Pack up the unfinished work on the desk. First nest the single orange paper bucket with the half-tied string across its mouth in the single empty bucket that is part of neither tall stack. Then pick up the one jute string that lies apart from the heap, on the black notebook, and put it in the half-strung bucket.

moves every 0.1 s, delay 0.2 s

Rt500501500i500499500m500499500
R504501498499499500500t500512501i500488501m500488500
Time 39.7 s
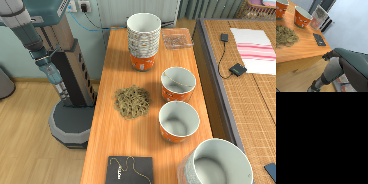C554 R410673383500600500553500415096t515488623i521606624m504606625e414543370

R512503495498497499500t500511501i500486501
R522505491497494498500t500514501i500487501m500488500
R533506488496492497500t500513500i500488500m500488500
R541507488495490497500t500511500i500496500m500489500
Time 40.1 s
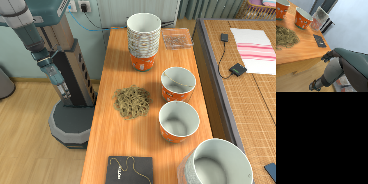C554 R414674382502600498556498417081t515498624i521593625m504596625e415543371

R547506488494489496500t500505500i500497500m500495500
R551505491494489495500
R553504494494489495500t500505500i500495500m500499500
R553502498495489495500t500501500i500497500m500498500
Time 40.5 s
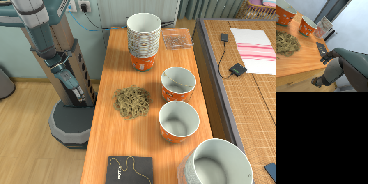C554 R432677376507599491567489427061t515509624i521586626m504585625e424544377

R553501501495489495500t500506500i500497500m500497500
R553499504495489495500t500499500i500500499
R553498507495490495500m500499500
R552497510496490494500i500501500
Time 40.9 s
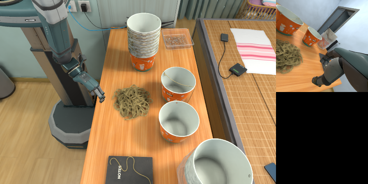C554 R455678374516598485577478440054t515513625i521582626m504583625e433545386

R551496513496490494500
R550495516496490495500
R549494518496490495500
R549492520497491494500
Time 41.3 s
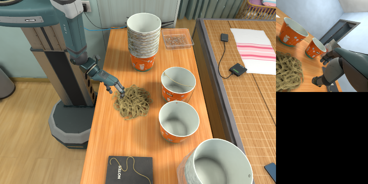C554 R478676378526595482583469454057t515511625i521583625m504583625e441547395

R548491523497491494500
R545491526497491494500
R544491528497491494500
R543489530497491495500
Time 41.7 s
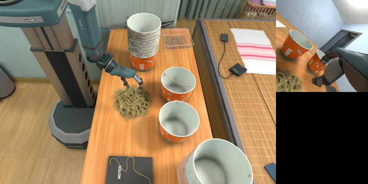C554 R499673387535592481586460468057t515511625i521583626m504583625e446548405

R542488532498491495500
R538488531498492495500
R532490529499493495500
R525492524499494496500
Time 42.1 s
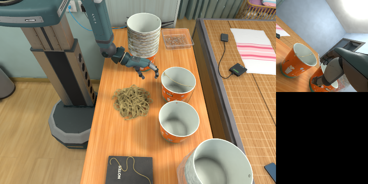C554 R518668400544588483586453481057t515511625i521583626m504583625e450549415

R517494518499496497500
R509496511
R504498505500499499500
hold
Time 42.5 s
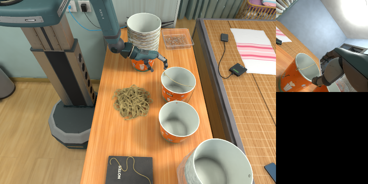C554 R528665409550585485585448488057t515511625i521583626m504583625e452550421

hold
R500501500t500501500i500499500m500499500
R502507500t500505500i500495500m500495500
R505514501
R508523501t500505500i500495500m500495500
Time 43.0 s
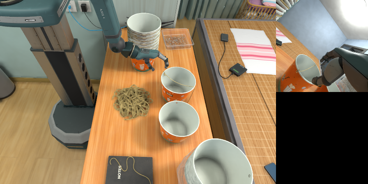C554 R529665409550585485585448488056t515511625i521583626m504583625e452550422

R509530501t500504500i500495500m500495500
R508532500500500500500t500504500i500495500m500495500
R506529500t500504500i500495500m500495500
R504523500t500504500i500494500m500495500
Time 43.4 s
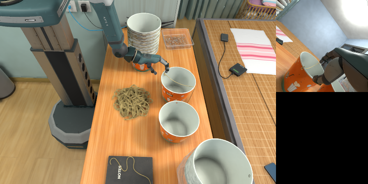C554 R532674410550585486585448489045t515517625i521577626m504576625e453560422

R502516500t500504500i500494500m500495500
R500508500500500500500t500505500i500494500m500495500
Rt500505500i500494500m500495500
R500500500t500505500i500494500m500495500
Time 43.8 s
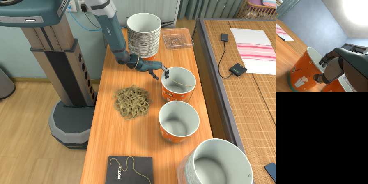C554 R534685410550585486585448489034t515521625i521570626m504570625e454571422

Rt500505500i500494500m500495500
Rt500505500i500494500m500495500
Rt500505500i500494500m500495500
Rt500505500i500494500m500494500
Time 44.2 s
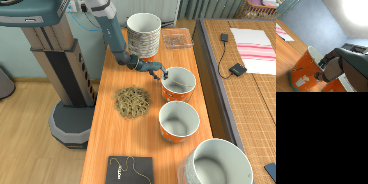C554 R534685410550585486585448489021t516527625i521562626m504564626e453572422

Rt499505500i500494500m500494500
Rt499506500i500493500m500494500
Rt500506500m500494500
Rt500506499m500495499
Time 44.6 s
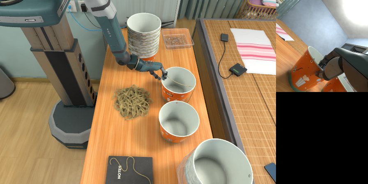C554 R534685410550585486585448489008t515533625i521555626m504557626e453572422

Rt500502499i500496499m500499499
Rt501507498i499494498m500499499
Rt501511496i499491496m500497498
Rt502514495i499491496m500496498
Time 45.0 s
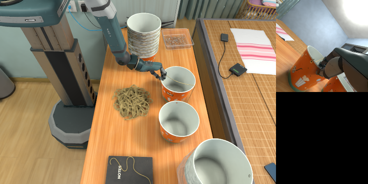C554 R534685410550585486585448489001t515537625i521552626m504552626e453572422

hold
Rm500494497
hold
R499498500
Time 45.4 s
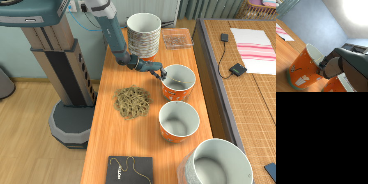C554 R534685410550585486585448489000t515538624i521549625m504553625e453572422

R499491499
R500483498
R500473497
R499464496500501500500
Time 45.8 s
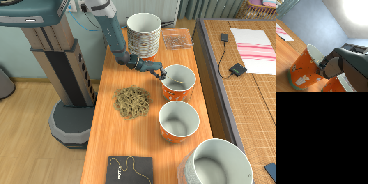C554 R534684410550585486585448489000t515538624i521550625m504552625e454570422

R499455495
R499451495500501500500
R499449494500501500500
R499448493500501500500
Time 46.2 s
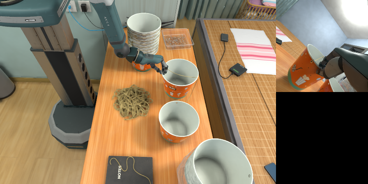C554 R534669408550585485585448488000t515538624i521550625m504552625e453556422

R499450491500502500500
R499453485500503500500
R499462473500505500500t501513496m501495498
R499472461500506500500
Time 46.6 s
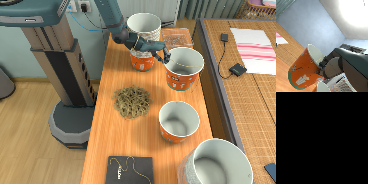C554 R533647405550585484584448486000t515538624i521550625m504552625e448536421

R499485452500508500500
R500495449500508500500
R499500448500508500500
R499500448500508500500
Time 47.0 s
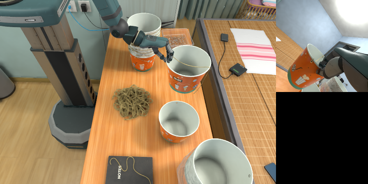C554 R533634390548585480583448479000t515538624i521550625m504552625e442527416

R498500448500508500500
R498503451500507500500
R498511460499506500500
R499518472499504500500
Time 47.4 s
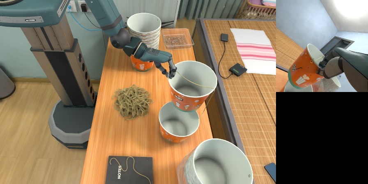C554 R533635367545586475580449469000t515538624i521550625m504552625e440530406

R499519485
R499515494
R499508498
R499502500500500499500
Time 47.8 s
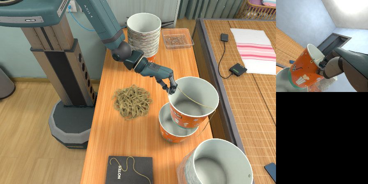C554 R533641355543586472578449464000t515538624i521550625m504552625e441538401

hold
hold
R500500500
hold
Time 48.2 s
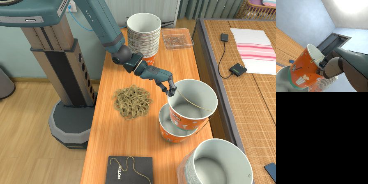C554 R532643354544585471578448464000t515538624i521550625m504552625e441540400

hold
hold
hold
hold
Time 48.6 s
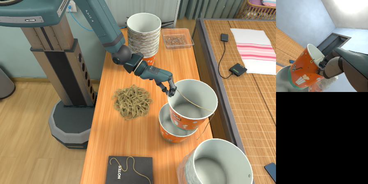C554 R532643354544585471578448464000t515538624i521550625m504552625e441540400

hold
hold
hold
hold
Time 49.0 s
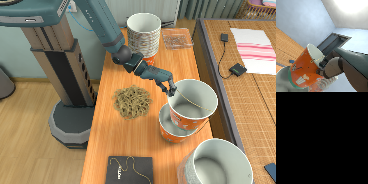C554 R532643354544585471578448464000t515538624i521550625m504552625e441540400

hold
hold
hold
hold
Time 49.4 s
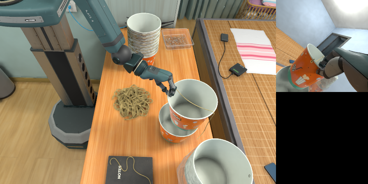C554 R532643354544585471578448464000t515538624i521550625m504552625e441540400

hold
hold
Rt500513495i499492497
hold
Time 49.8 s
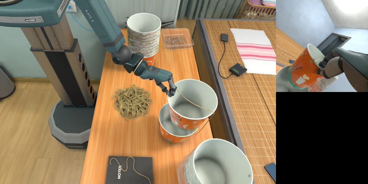C554 R532643354544585471578448464000t515538624i521550625m504552625e441540400

hold
hold
hold
hold
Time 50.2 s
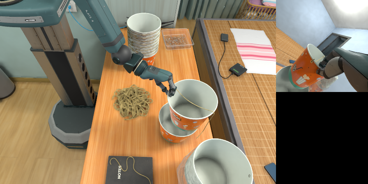C554 R532643354544585471578448464000t515539624i521550625m504552625e441540400

hold
hold
hold
Rt500512496m500494497
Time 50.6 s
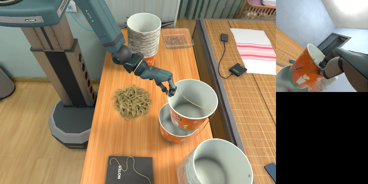C554 R532643354544585471578448464000t515539624i521550625m504552625e441540400

hold
hold
hold
hold
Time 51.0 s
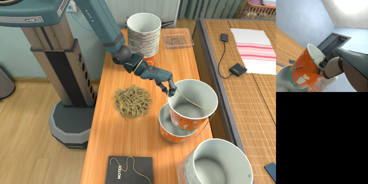C554 R532643354544585471578448464000t514538624i521550625m504552625e441540400

hold
hold
hold
hold
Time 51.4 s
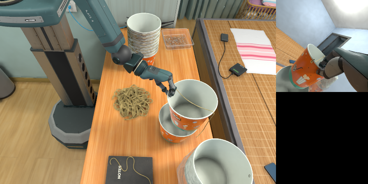C554 R532643354544585471578448464000t514538624i521550625m504552625e441540400

hold
hold
hold
hold
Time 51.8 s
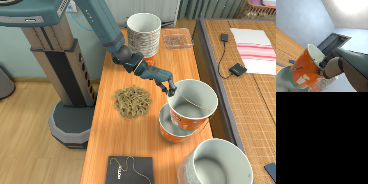C554 R532643354544585471578448464000t514538624i521550625m504552625e441540400

hold
hold
hold
hold
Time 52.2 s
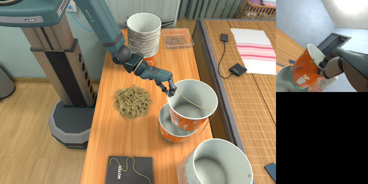C554 R532643354544585471578448464000t514538624i521550625m504552625e441540400

hold
R497506500501500503500
R494514501502500506500
R493523502502500506500
R493530503502500504500
R494538504
R496541503
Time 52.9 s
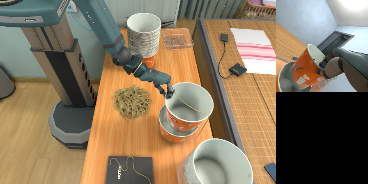C554 R530649355538588474581454463000t514538624i521550625m504552625e442542400

R498541502
R498539502
R499531502
R500523501
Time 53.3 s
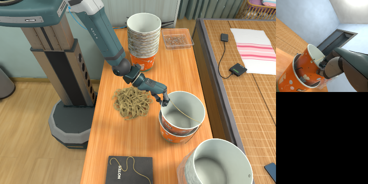C554 R529666356537589475582456463000t514538624i521550625m504552625e444556398

R500517500
R499513500
R499507500
hold
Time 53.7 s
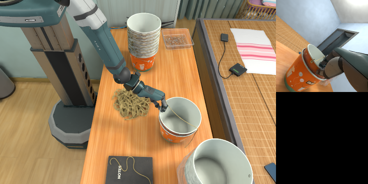C554 R528678357537589475582456463000t514538624i521550625m504552625e445567398

hold
hold
R500500500
Rt500511496i500494498m501495497
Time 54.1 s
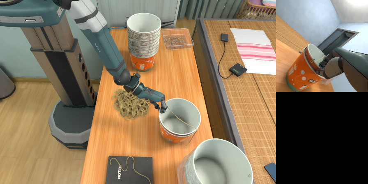C554 R528680357537589475582456463000t514538624i521550625m504552625e445569398

Rt500505499i500497499m500498499
Rt500499500i500501500m500501500
Rt500497500i500505501m500503500
Rt500496500i500507501m500505500
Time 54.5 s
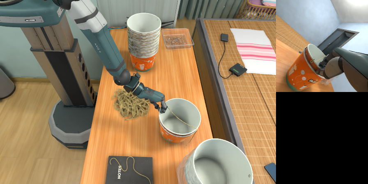C554 R528680356537589475582456463000t514538624i521550626m504552625e445569398

Rt500486500i499516500m500515500
Ri500516500
Rt501491500i500510499
Rt501499500m500503500
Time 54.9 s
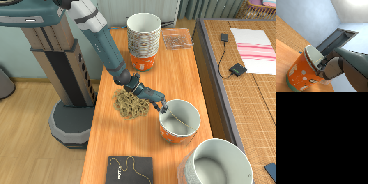C554 R528680356537589475582456463011t514532625i521558626m504559625e445569398

hold
Rt500502500
R499495501
R498488501
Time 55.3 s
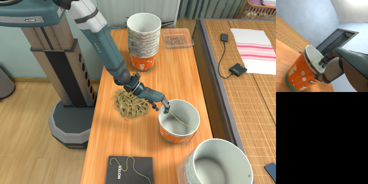C554 R528680356537589475581456463028t515524625i521568625m504568625e445569398

R497480501
R496475501
R496477501
R497482501
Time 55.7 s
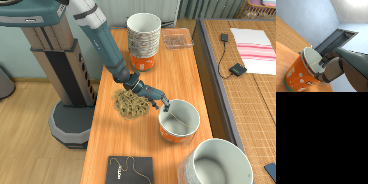C554 R528675357537589474581456463027t515525625i521568625m504568625e445564398

R499490501
hold
hold
hold
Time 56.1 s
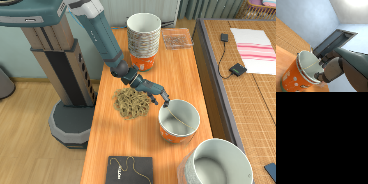C554 R526667357537589474581456463027t515525625i521568625m504568625e444556398

Rt500498500i500504501m500498499
Rt500488502i499515503m501486489
Rt500474501i497528501m501479473
Rt500469499i495530498m502481460
Rt500474497i495522496m501490463
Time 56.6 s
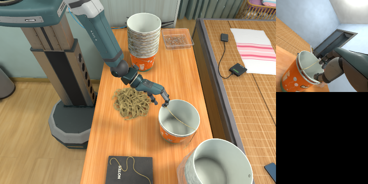C554 R526667357537589474581456463034t515519626i520578628m504559619e444556399

Ri498511497m501496481
Ri499504498m501498493
Rm500500495
hold
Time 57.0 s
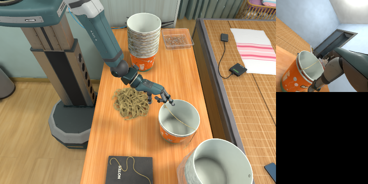C554 R526667357537589474581456463070t515489623i516605624m506543579e444556398

Ri500501500
R499499499t500510501i499491502
R495499494500501500500t501516501i500481497
R489498487501503500500t500514499i500484497
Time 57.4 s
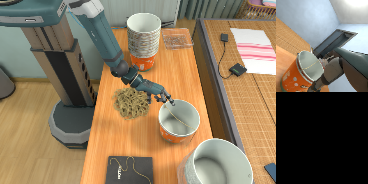C554 R526667357537589474581456463071t515488623i515606624m506544574e444556398

R482497479502505501500t500511493i500487488
R476497473502506501500t500511486i501488485
R470496467502508501500t500510485i501489488
R467496463503509501500t501511488i501490494
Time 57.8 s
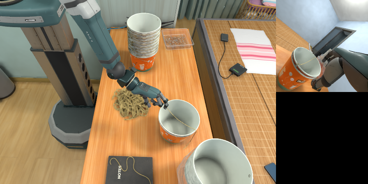C554 R521666351535590474580457457041t515507621i515583617m506544574e443554396

R466496461503510501500t501512494i501491499
R466495460503510501500i501495500
R466495461503509501500t501509500i501495500
R466496462502509501500t500498500i500499499
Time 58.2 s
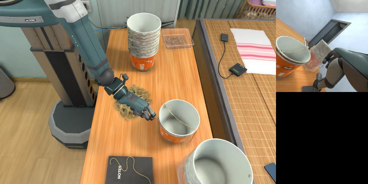C554 R507665335530592473573460445020t516521607i517570608m506544574e437550388

R469496465502508501500t500498499i501496498m500500498
R474497470502507501500t500501500i500498500m500500501
R480497477502506500500m500500501
R486498484501504500500t501504500
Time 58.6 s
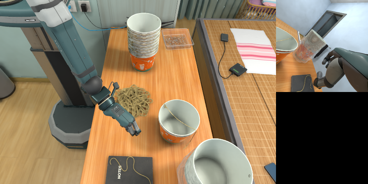C554 R493663320526593473566463435017t517523606i518566607m506544573e429548381

R492499492t500501500i500498500
Rt500503498i500495498m500500498
R499500499500500500500t500500499i500499500m501500500
Rt500501500i500501500m500500501
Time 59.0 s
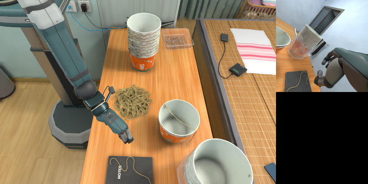C554 R488663314524593473563464431012t517527606i518565608m506544574e426547378

R500500500
hold
hold
R500503500e500503500
R500508500e500508500
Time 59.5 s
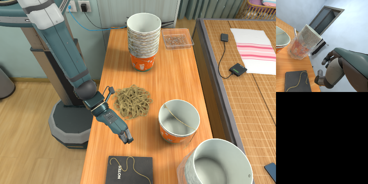C554 R488663314524593473563464431011t517529606i518565607m506544575e426547377

R500514500e500514500
R500519500e500519500
R500524500e500524500
R499526500e500525499
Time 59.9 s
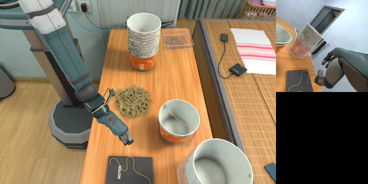C554 R488667314524593473563464431011t517529606i518565607m506544575e426550377

R499522500e500522500
R500521500e500521500
R500520500e500520500
R500518500e500518500
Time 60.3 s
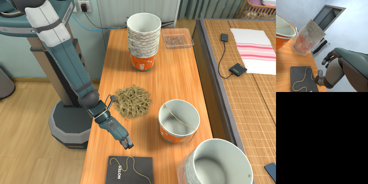C554 R488678314524593473563464431011t517529606i518565607m506544575e426561377

R500517500e500517500
R500516500e500516500
R500515500e500515500
R500514500e500514501
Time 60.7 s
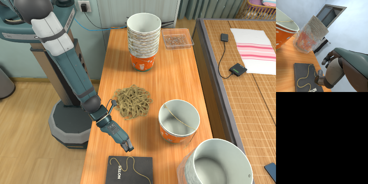C554 R488686314524593473563464431011t517529606i518565607m506544575e426569377

R499517501e500517500
R499517500e500517500
R500516500e500516500
R500515500e500516500
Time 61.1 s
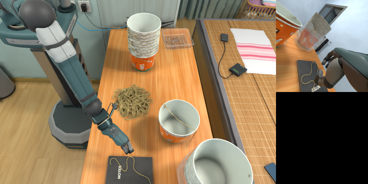C554 R488693314524593473563464431011t517529606i518565607m506544575e426576377

R500517500e500517500
R500517500e500517500
R500516500e500516500
R500514500e500515500
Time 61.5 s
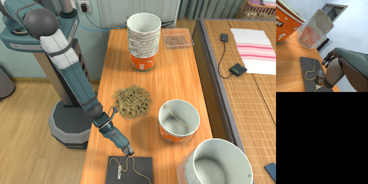C554 R488700314524593473563464431011t517529606i518565607m506544575e426583377

R499514500e499514501
R499511500e499511501
hold
hold
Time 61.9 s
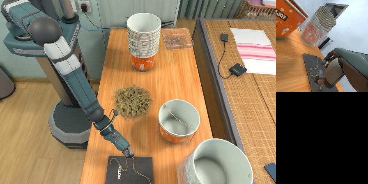C554 R488707314524593473563464431011t517529606i518565607m506544575e426590377

hold
hold
hold
R500507499502500502500
R501515498504500503500
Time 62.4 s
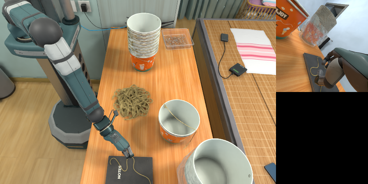C554 R488707314524593473563464431011t517529606i518565607m506544575e426591377

R501523498505500504500
R501526498505500504500
R500522499504500503500
R499516499
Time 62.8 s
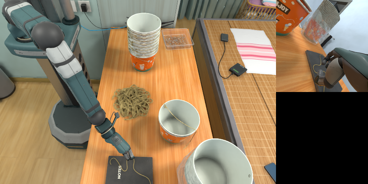C554 R489713314520595478564470429011t517529606i518565607m506544575e426596377

R499512500
R500509500500500500500
hold
hold
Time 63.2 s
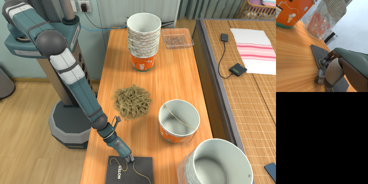C554 R488721313517597481565474428011t517529606i518565607m506544575e427602376

R498503502499500499500t501505500i500497502
R497502503498500498500
R497503504498500498500i500496501
R496503504498500499500t500502500i501495500
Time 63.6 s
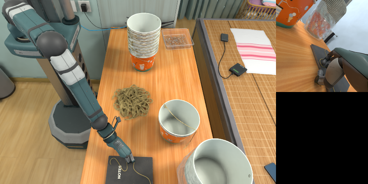C554 R489721313518596480564473428010t517529606i518565607m506544575e427603376

R496503504498500499500
R496503504498500499500t500501500i501495500
R496503504498500499500t500496500i500495500
R496503504498500499500
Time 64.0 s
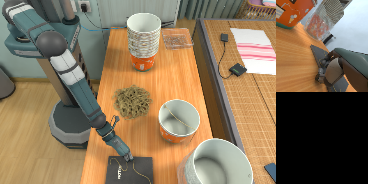C554 R488721314521595477563468429004t518534606i518563608m506544575e427603376

R496504504498500498500i500495500
R496504504498500498500
R497505503498500499500i501495501
R499505501498500499500i501495500
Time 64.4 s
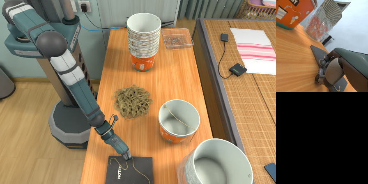C554 R487721316524593474562464430004t518532606i518559608m506544575e427603376

R500504500498500498500i501495500
R500504500498500498500i500495499
R501505499497500498500i500495499
R501505499497500498500i501496499
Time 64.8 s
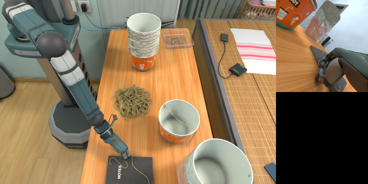C554 R486720316526592471562461431001t518533605i519553608m506544575e427603376

Rt500502500i500498499m500500499
Rt500507498i501496497m500500497
R500505499499500499500t501511496i502492494
R501504499t501511496i502492494m500500497
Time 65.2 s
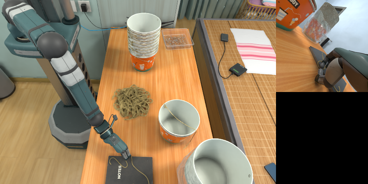C554 R487720316527591469561459432000t518531606i520548607m506544574e427604376

Rt501510496i502491494m500500497
Rt501510496m500500497
R500500500m500500497
R500495500499500499500t501510495m500500497
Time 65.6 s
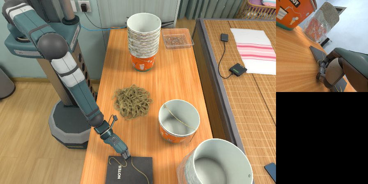C554 R487721315528591469561459432000t518536605i520547606m506544571e427605376

R500488500498500498500m500500497
R499481501498500498500t501510495m500500497
R500476500497500497500m500500497
R500472500497500497500
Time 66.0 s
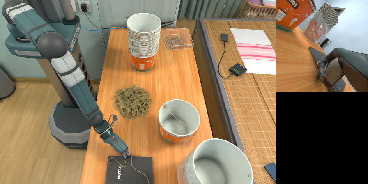C554 R487719315529590468560457433000t518537605i520547607m506544567e427603376

R500471500497500498500m500501498
R499476501498500498500
R499484501
R500492500499500499500
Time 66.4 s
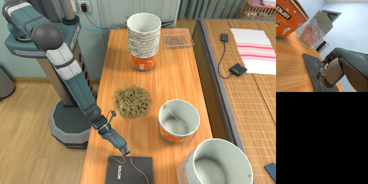C554 R487707315532588464559452435000t518537605i520547607m506544564e426594377

hold
hold
hold
R500493500
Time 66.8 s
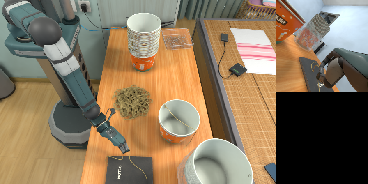C554 R487703315534587463558450436000t518537605i520547607m506545563e426591377

R501485500
R501477501
R501471501
R502463501
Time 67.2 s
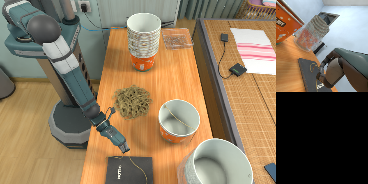C554 R487699315534587463558450436000t518537605i520547607m506545563e425588378

R503456501500499500500
R503451501
R503447501499499499500
R503445502
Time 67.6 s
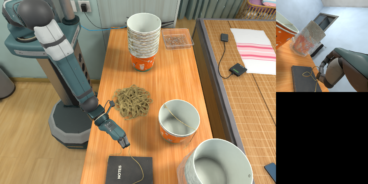C554 R488684316534586463558450436000t518537605i520547607m506545563e423575382

R503445502
R503445501
R504445501
R505445502499499500500
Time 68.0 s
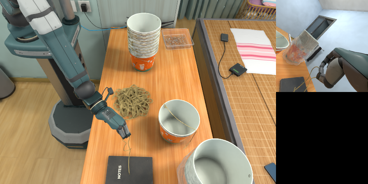C554 R489661317535586462558449437000t518537605i520547607m506545563e416558389

R507445503
R512447505500498499500
R518449508500497499500
R526454511500495500500
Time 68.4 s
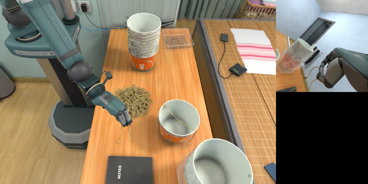C554 R491637317536585462559448438000t518537605i520547607m506545563e409546398

R533459514500494500500
R540467517500493499500
R544475519500493499500
R548484521500492499500
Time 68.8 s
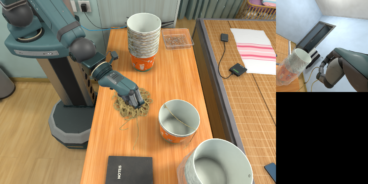C554 R502616322538585464563448442000t518537605i520547607m506545563e406540405

R548491522500492500500
R546495521500493500500
R541498519500494499500
R535500516500495499500
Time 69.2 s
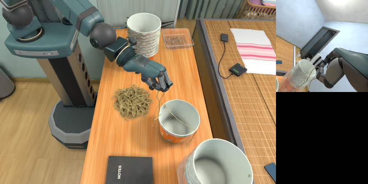C554 R522609330542585469568448449000t518537605i520547607m506545563e413544407

R528500513499496499500
R521500510499497499500
R515500507500498499500
R508499504
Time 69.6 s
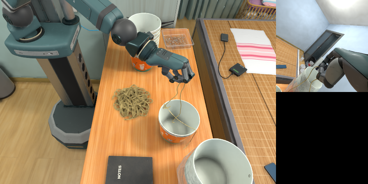C554 R537608337544585472572447454000t518537605i520547607m506545563e421549407

R502500502
hold
hold
hold
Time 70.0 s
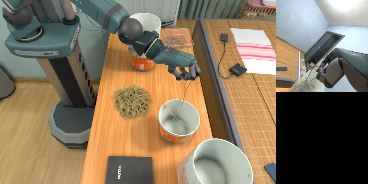C554 R541608339546585472572447456000t518537605i520547607m506545563e423551407

hold
hold
hold
hold
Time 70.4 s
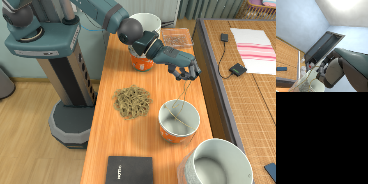C554 R541608339546585472572447456000t518537605i520547607m506545563e423551407

hold
hold
hold
hold
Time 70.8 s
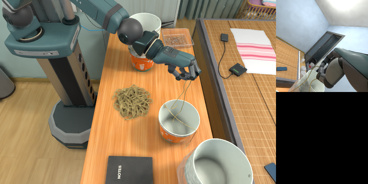C554 R541608339546585472572447456000t518537605i520547607m506545563e423551407

hold
hold
hold
hold
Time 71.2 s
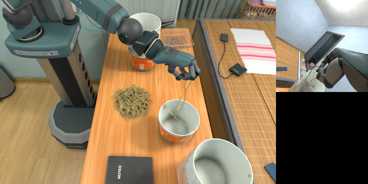C554 R541608339546585472572447456000t518537605i520547607m506545563e423551407

hold
hold
hold
hold
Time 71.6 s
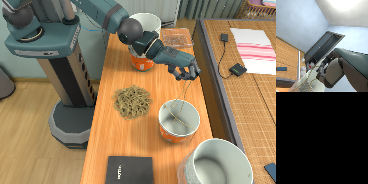C554 R541608339546585472572447456000t518537605i520547607m506545563e423551407

hold
hold
hold
hold
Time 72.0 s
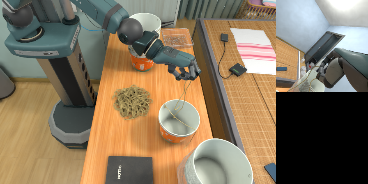C554 R541608339546585472572447456000t518537605i520547607m506545563e423551407

hold
hold
hold
hold
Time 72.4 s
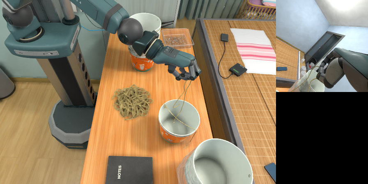C554 R541608339546585472572447456000t518537605i520547607m506545563e423551407

hold
hold
hold
hold
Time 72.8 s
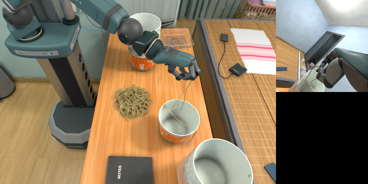C554 R541608339546585472572447456000t518537605i520547607m506545563e423551407

hold
hold
hold
hold
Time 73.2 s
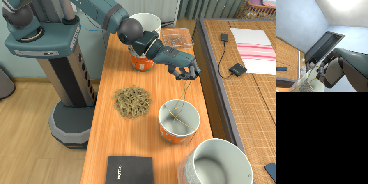C554 R541608339546585472572447456000t518537605i520547607m506545563e423551407

hold
hold
hold
hold
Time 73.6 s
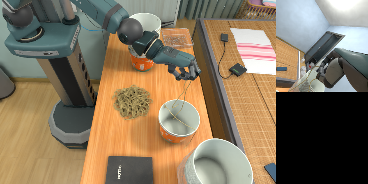C554 R541608339546585472572447456000t518537605i520547607m506545563e423551407

hold
hold
hold
hold
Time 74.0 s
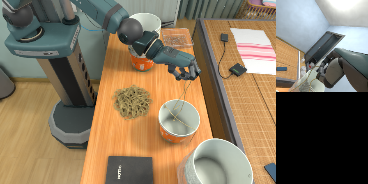C554 R541608339546585472572447456000t518537605i520547607m506545563e423551407

hold
hold
hold
hold
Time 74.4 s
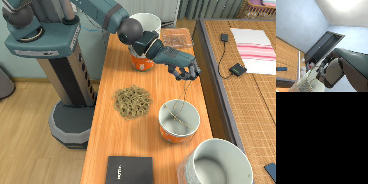C554 R541608339546585472572447456000t518537605i520547607m506545563e423551407

hold
hold
hold
hold
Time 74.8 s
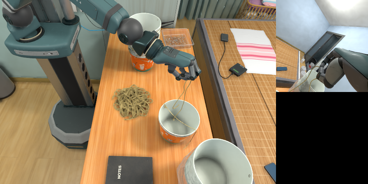C554 R541608339546585472572447456000t518537605i520547607m506545563e423551407

hold
hold
hold
hold
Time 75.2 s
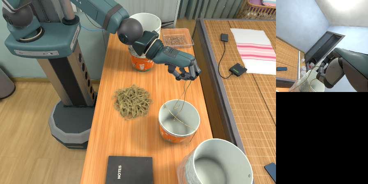C554 R541608339546585472572447456000t518537605i520547607m506545563e423551407

hold
hold
hold
hold
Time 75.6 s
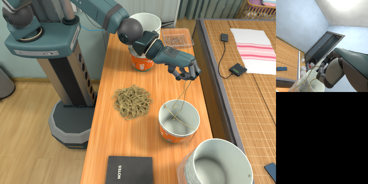C554 R541608339546585472572447456000t518537605i520547607m506545563e423551407

hold
hold
hold
hold
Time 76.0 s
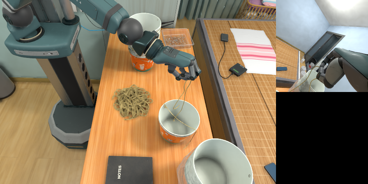C554 R541608339546585472572447456000t518537605i520547607m506545563e423551407

hold
hold
hold
hold
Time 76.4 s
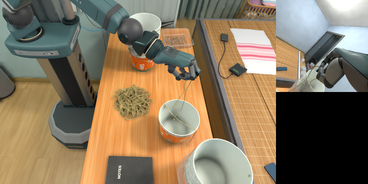C554 R541608339546585472572447456000t518537605i520547607m506545563e423551407

hold
hold
hold
hold
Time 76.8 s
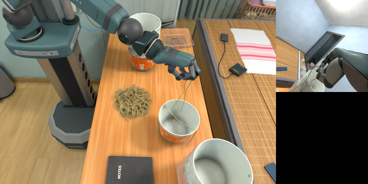C554 R541608339546585472572447456000t518537605i520547607m506545563e423551407

hold
hold
hold
hold
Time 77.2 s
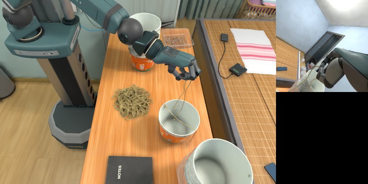C554 R541608339546585472572447456000t518537605i520547607m506545563e423551407

hold
hold
hold
hold
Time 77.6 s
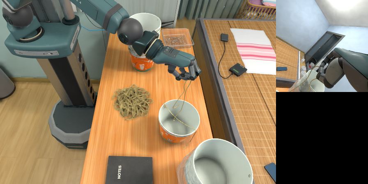C554 R541608339546585472572447456000t518537605i520547607m506545563e423551407

hold
hold
hold
hold
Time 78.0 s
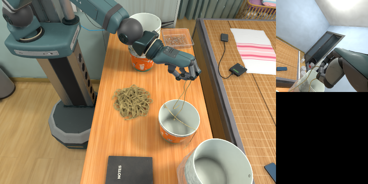C554 R541608339546585472572447456000t518537605i520547607m506545563e423551407

hold
hold
R500508500501500501500
R501517500501500502500
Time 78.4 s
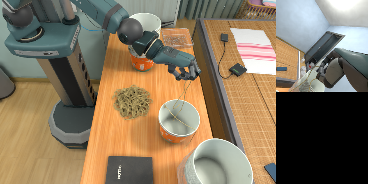C554 R541608339546585472572447456000t518537605i520547607m506545563e423551407

R501526499501500503500
R502530499502500504500
R502535500502500504500
R503537501502500504500
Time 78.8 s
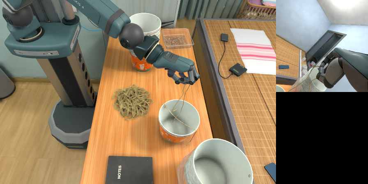C554 R542615339543586474574449455000t518537605i520547607m506545563e425554406

R504540501503500504500
R504541501503500505500
R504542500502499505500
R504542500502500504500
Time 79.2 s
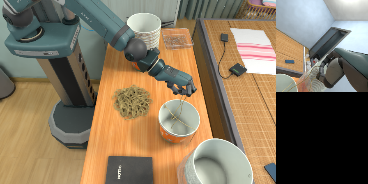C554 R543631339538590477577456454000t518537605i520547607m506545563e430561403

R504542501503500504500
R504543501503500504500
R503542499502500503500
R502543498501500502500
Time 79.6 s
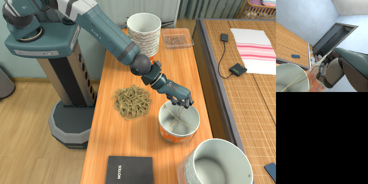C554 R545650340532593481580463452000t518537605i520547607m506545563e435571400

R501542497501500502500
R501543497501500502500
R501543497501500502500
R501542497501500502500
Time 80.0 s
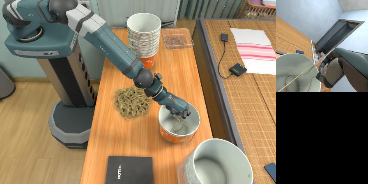C554 R546669339528595484581468452000t518537605i520547607m506545563e440584397

R501536497501500501500
R501529498501500501500
R500523499
R500518499
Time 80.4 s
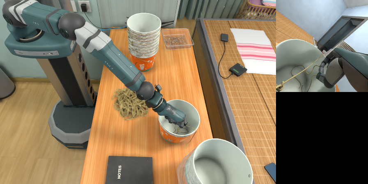C554 R546687338525596485582471451000t518537605i520547607m506545563e443599395

R500509499500500500500
hold
hold
hold
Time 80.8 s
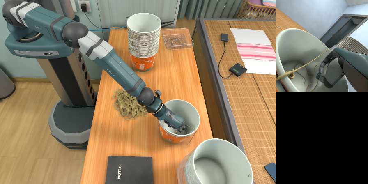C554 R546694337524596486582472451000t518537605i520547607m506545563e443607395

R500500500
hold
Rt501508496i502494495m500500501
Rt500499499i499506499m500500502
Rt500492501i498518502m500499506
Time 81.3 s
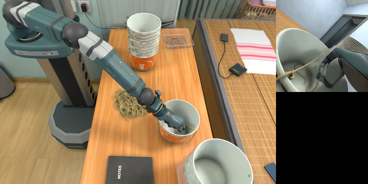C554 R546694337524596486582472451000t518537605i520547607m506545563e443607395

Rt499487502i497521502m500499510
Ri498516501m500499508
Rm500500505
Rt500498500
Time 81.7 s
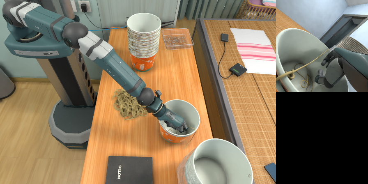C554 R546694337524596486582472451012t517528606i517565608m506543571e443607395

Ri500501500
R500494500
R500486500
R499474500499500499500
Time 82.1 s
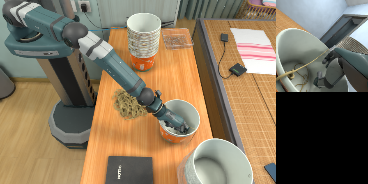C554 R546694337524596486582472451017t517524607i517570607m506544574e443607395

R499464500499500498500
R497456502499500497500
R493451504498500496500
R486452509497500495500
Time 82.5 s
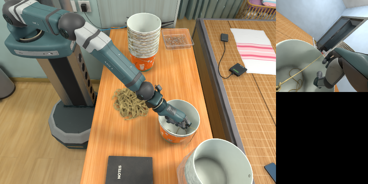C554 R546682337526595484582470451017t517524607i517570607m506544574e442597395

R478456513497500494500
R473462516496500494500
R472468517496500494500
R477476514497500495500
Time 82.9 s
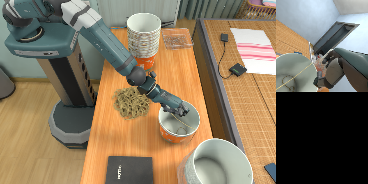C554 R539662342534592480579461452017t517524607i517570607m506544574e437576399

R484484510498500497500
R491491506499500499500
hold
R499500500500500500500
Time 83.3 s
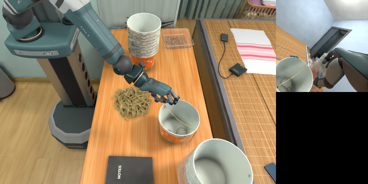C554 R531652347540589476576453455017t517524607i517570607m506544574e430561403

R500501500
hold
hold
hold
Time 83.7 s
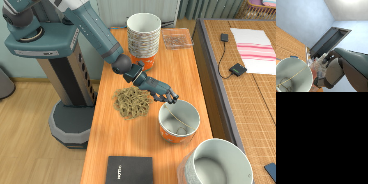C554 R530652347540588476576453455017t517524607i517570607m506544574e429560403

hold
hold
hold
hold
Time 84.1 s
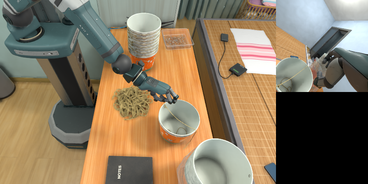C554 R530652347540588476576453455017t517524607i517570607m506544574e429560403

hold
hold
hold
hold
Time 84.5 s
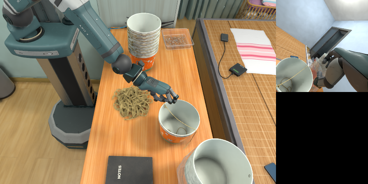C554 R530652347540588476576453455017t517524607i517570607m506544574e429560403

done
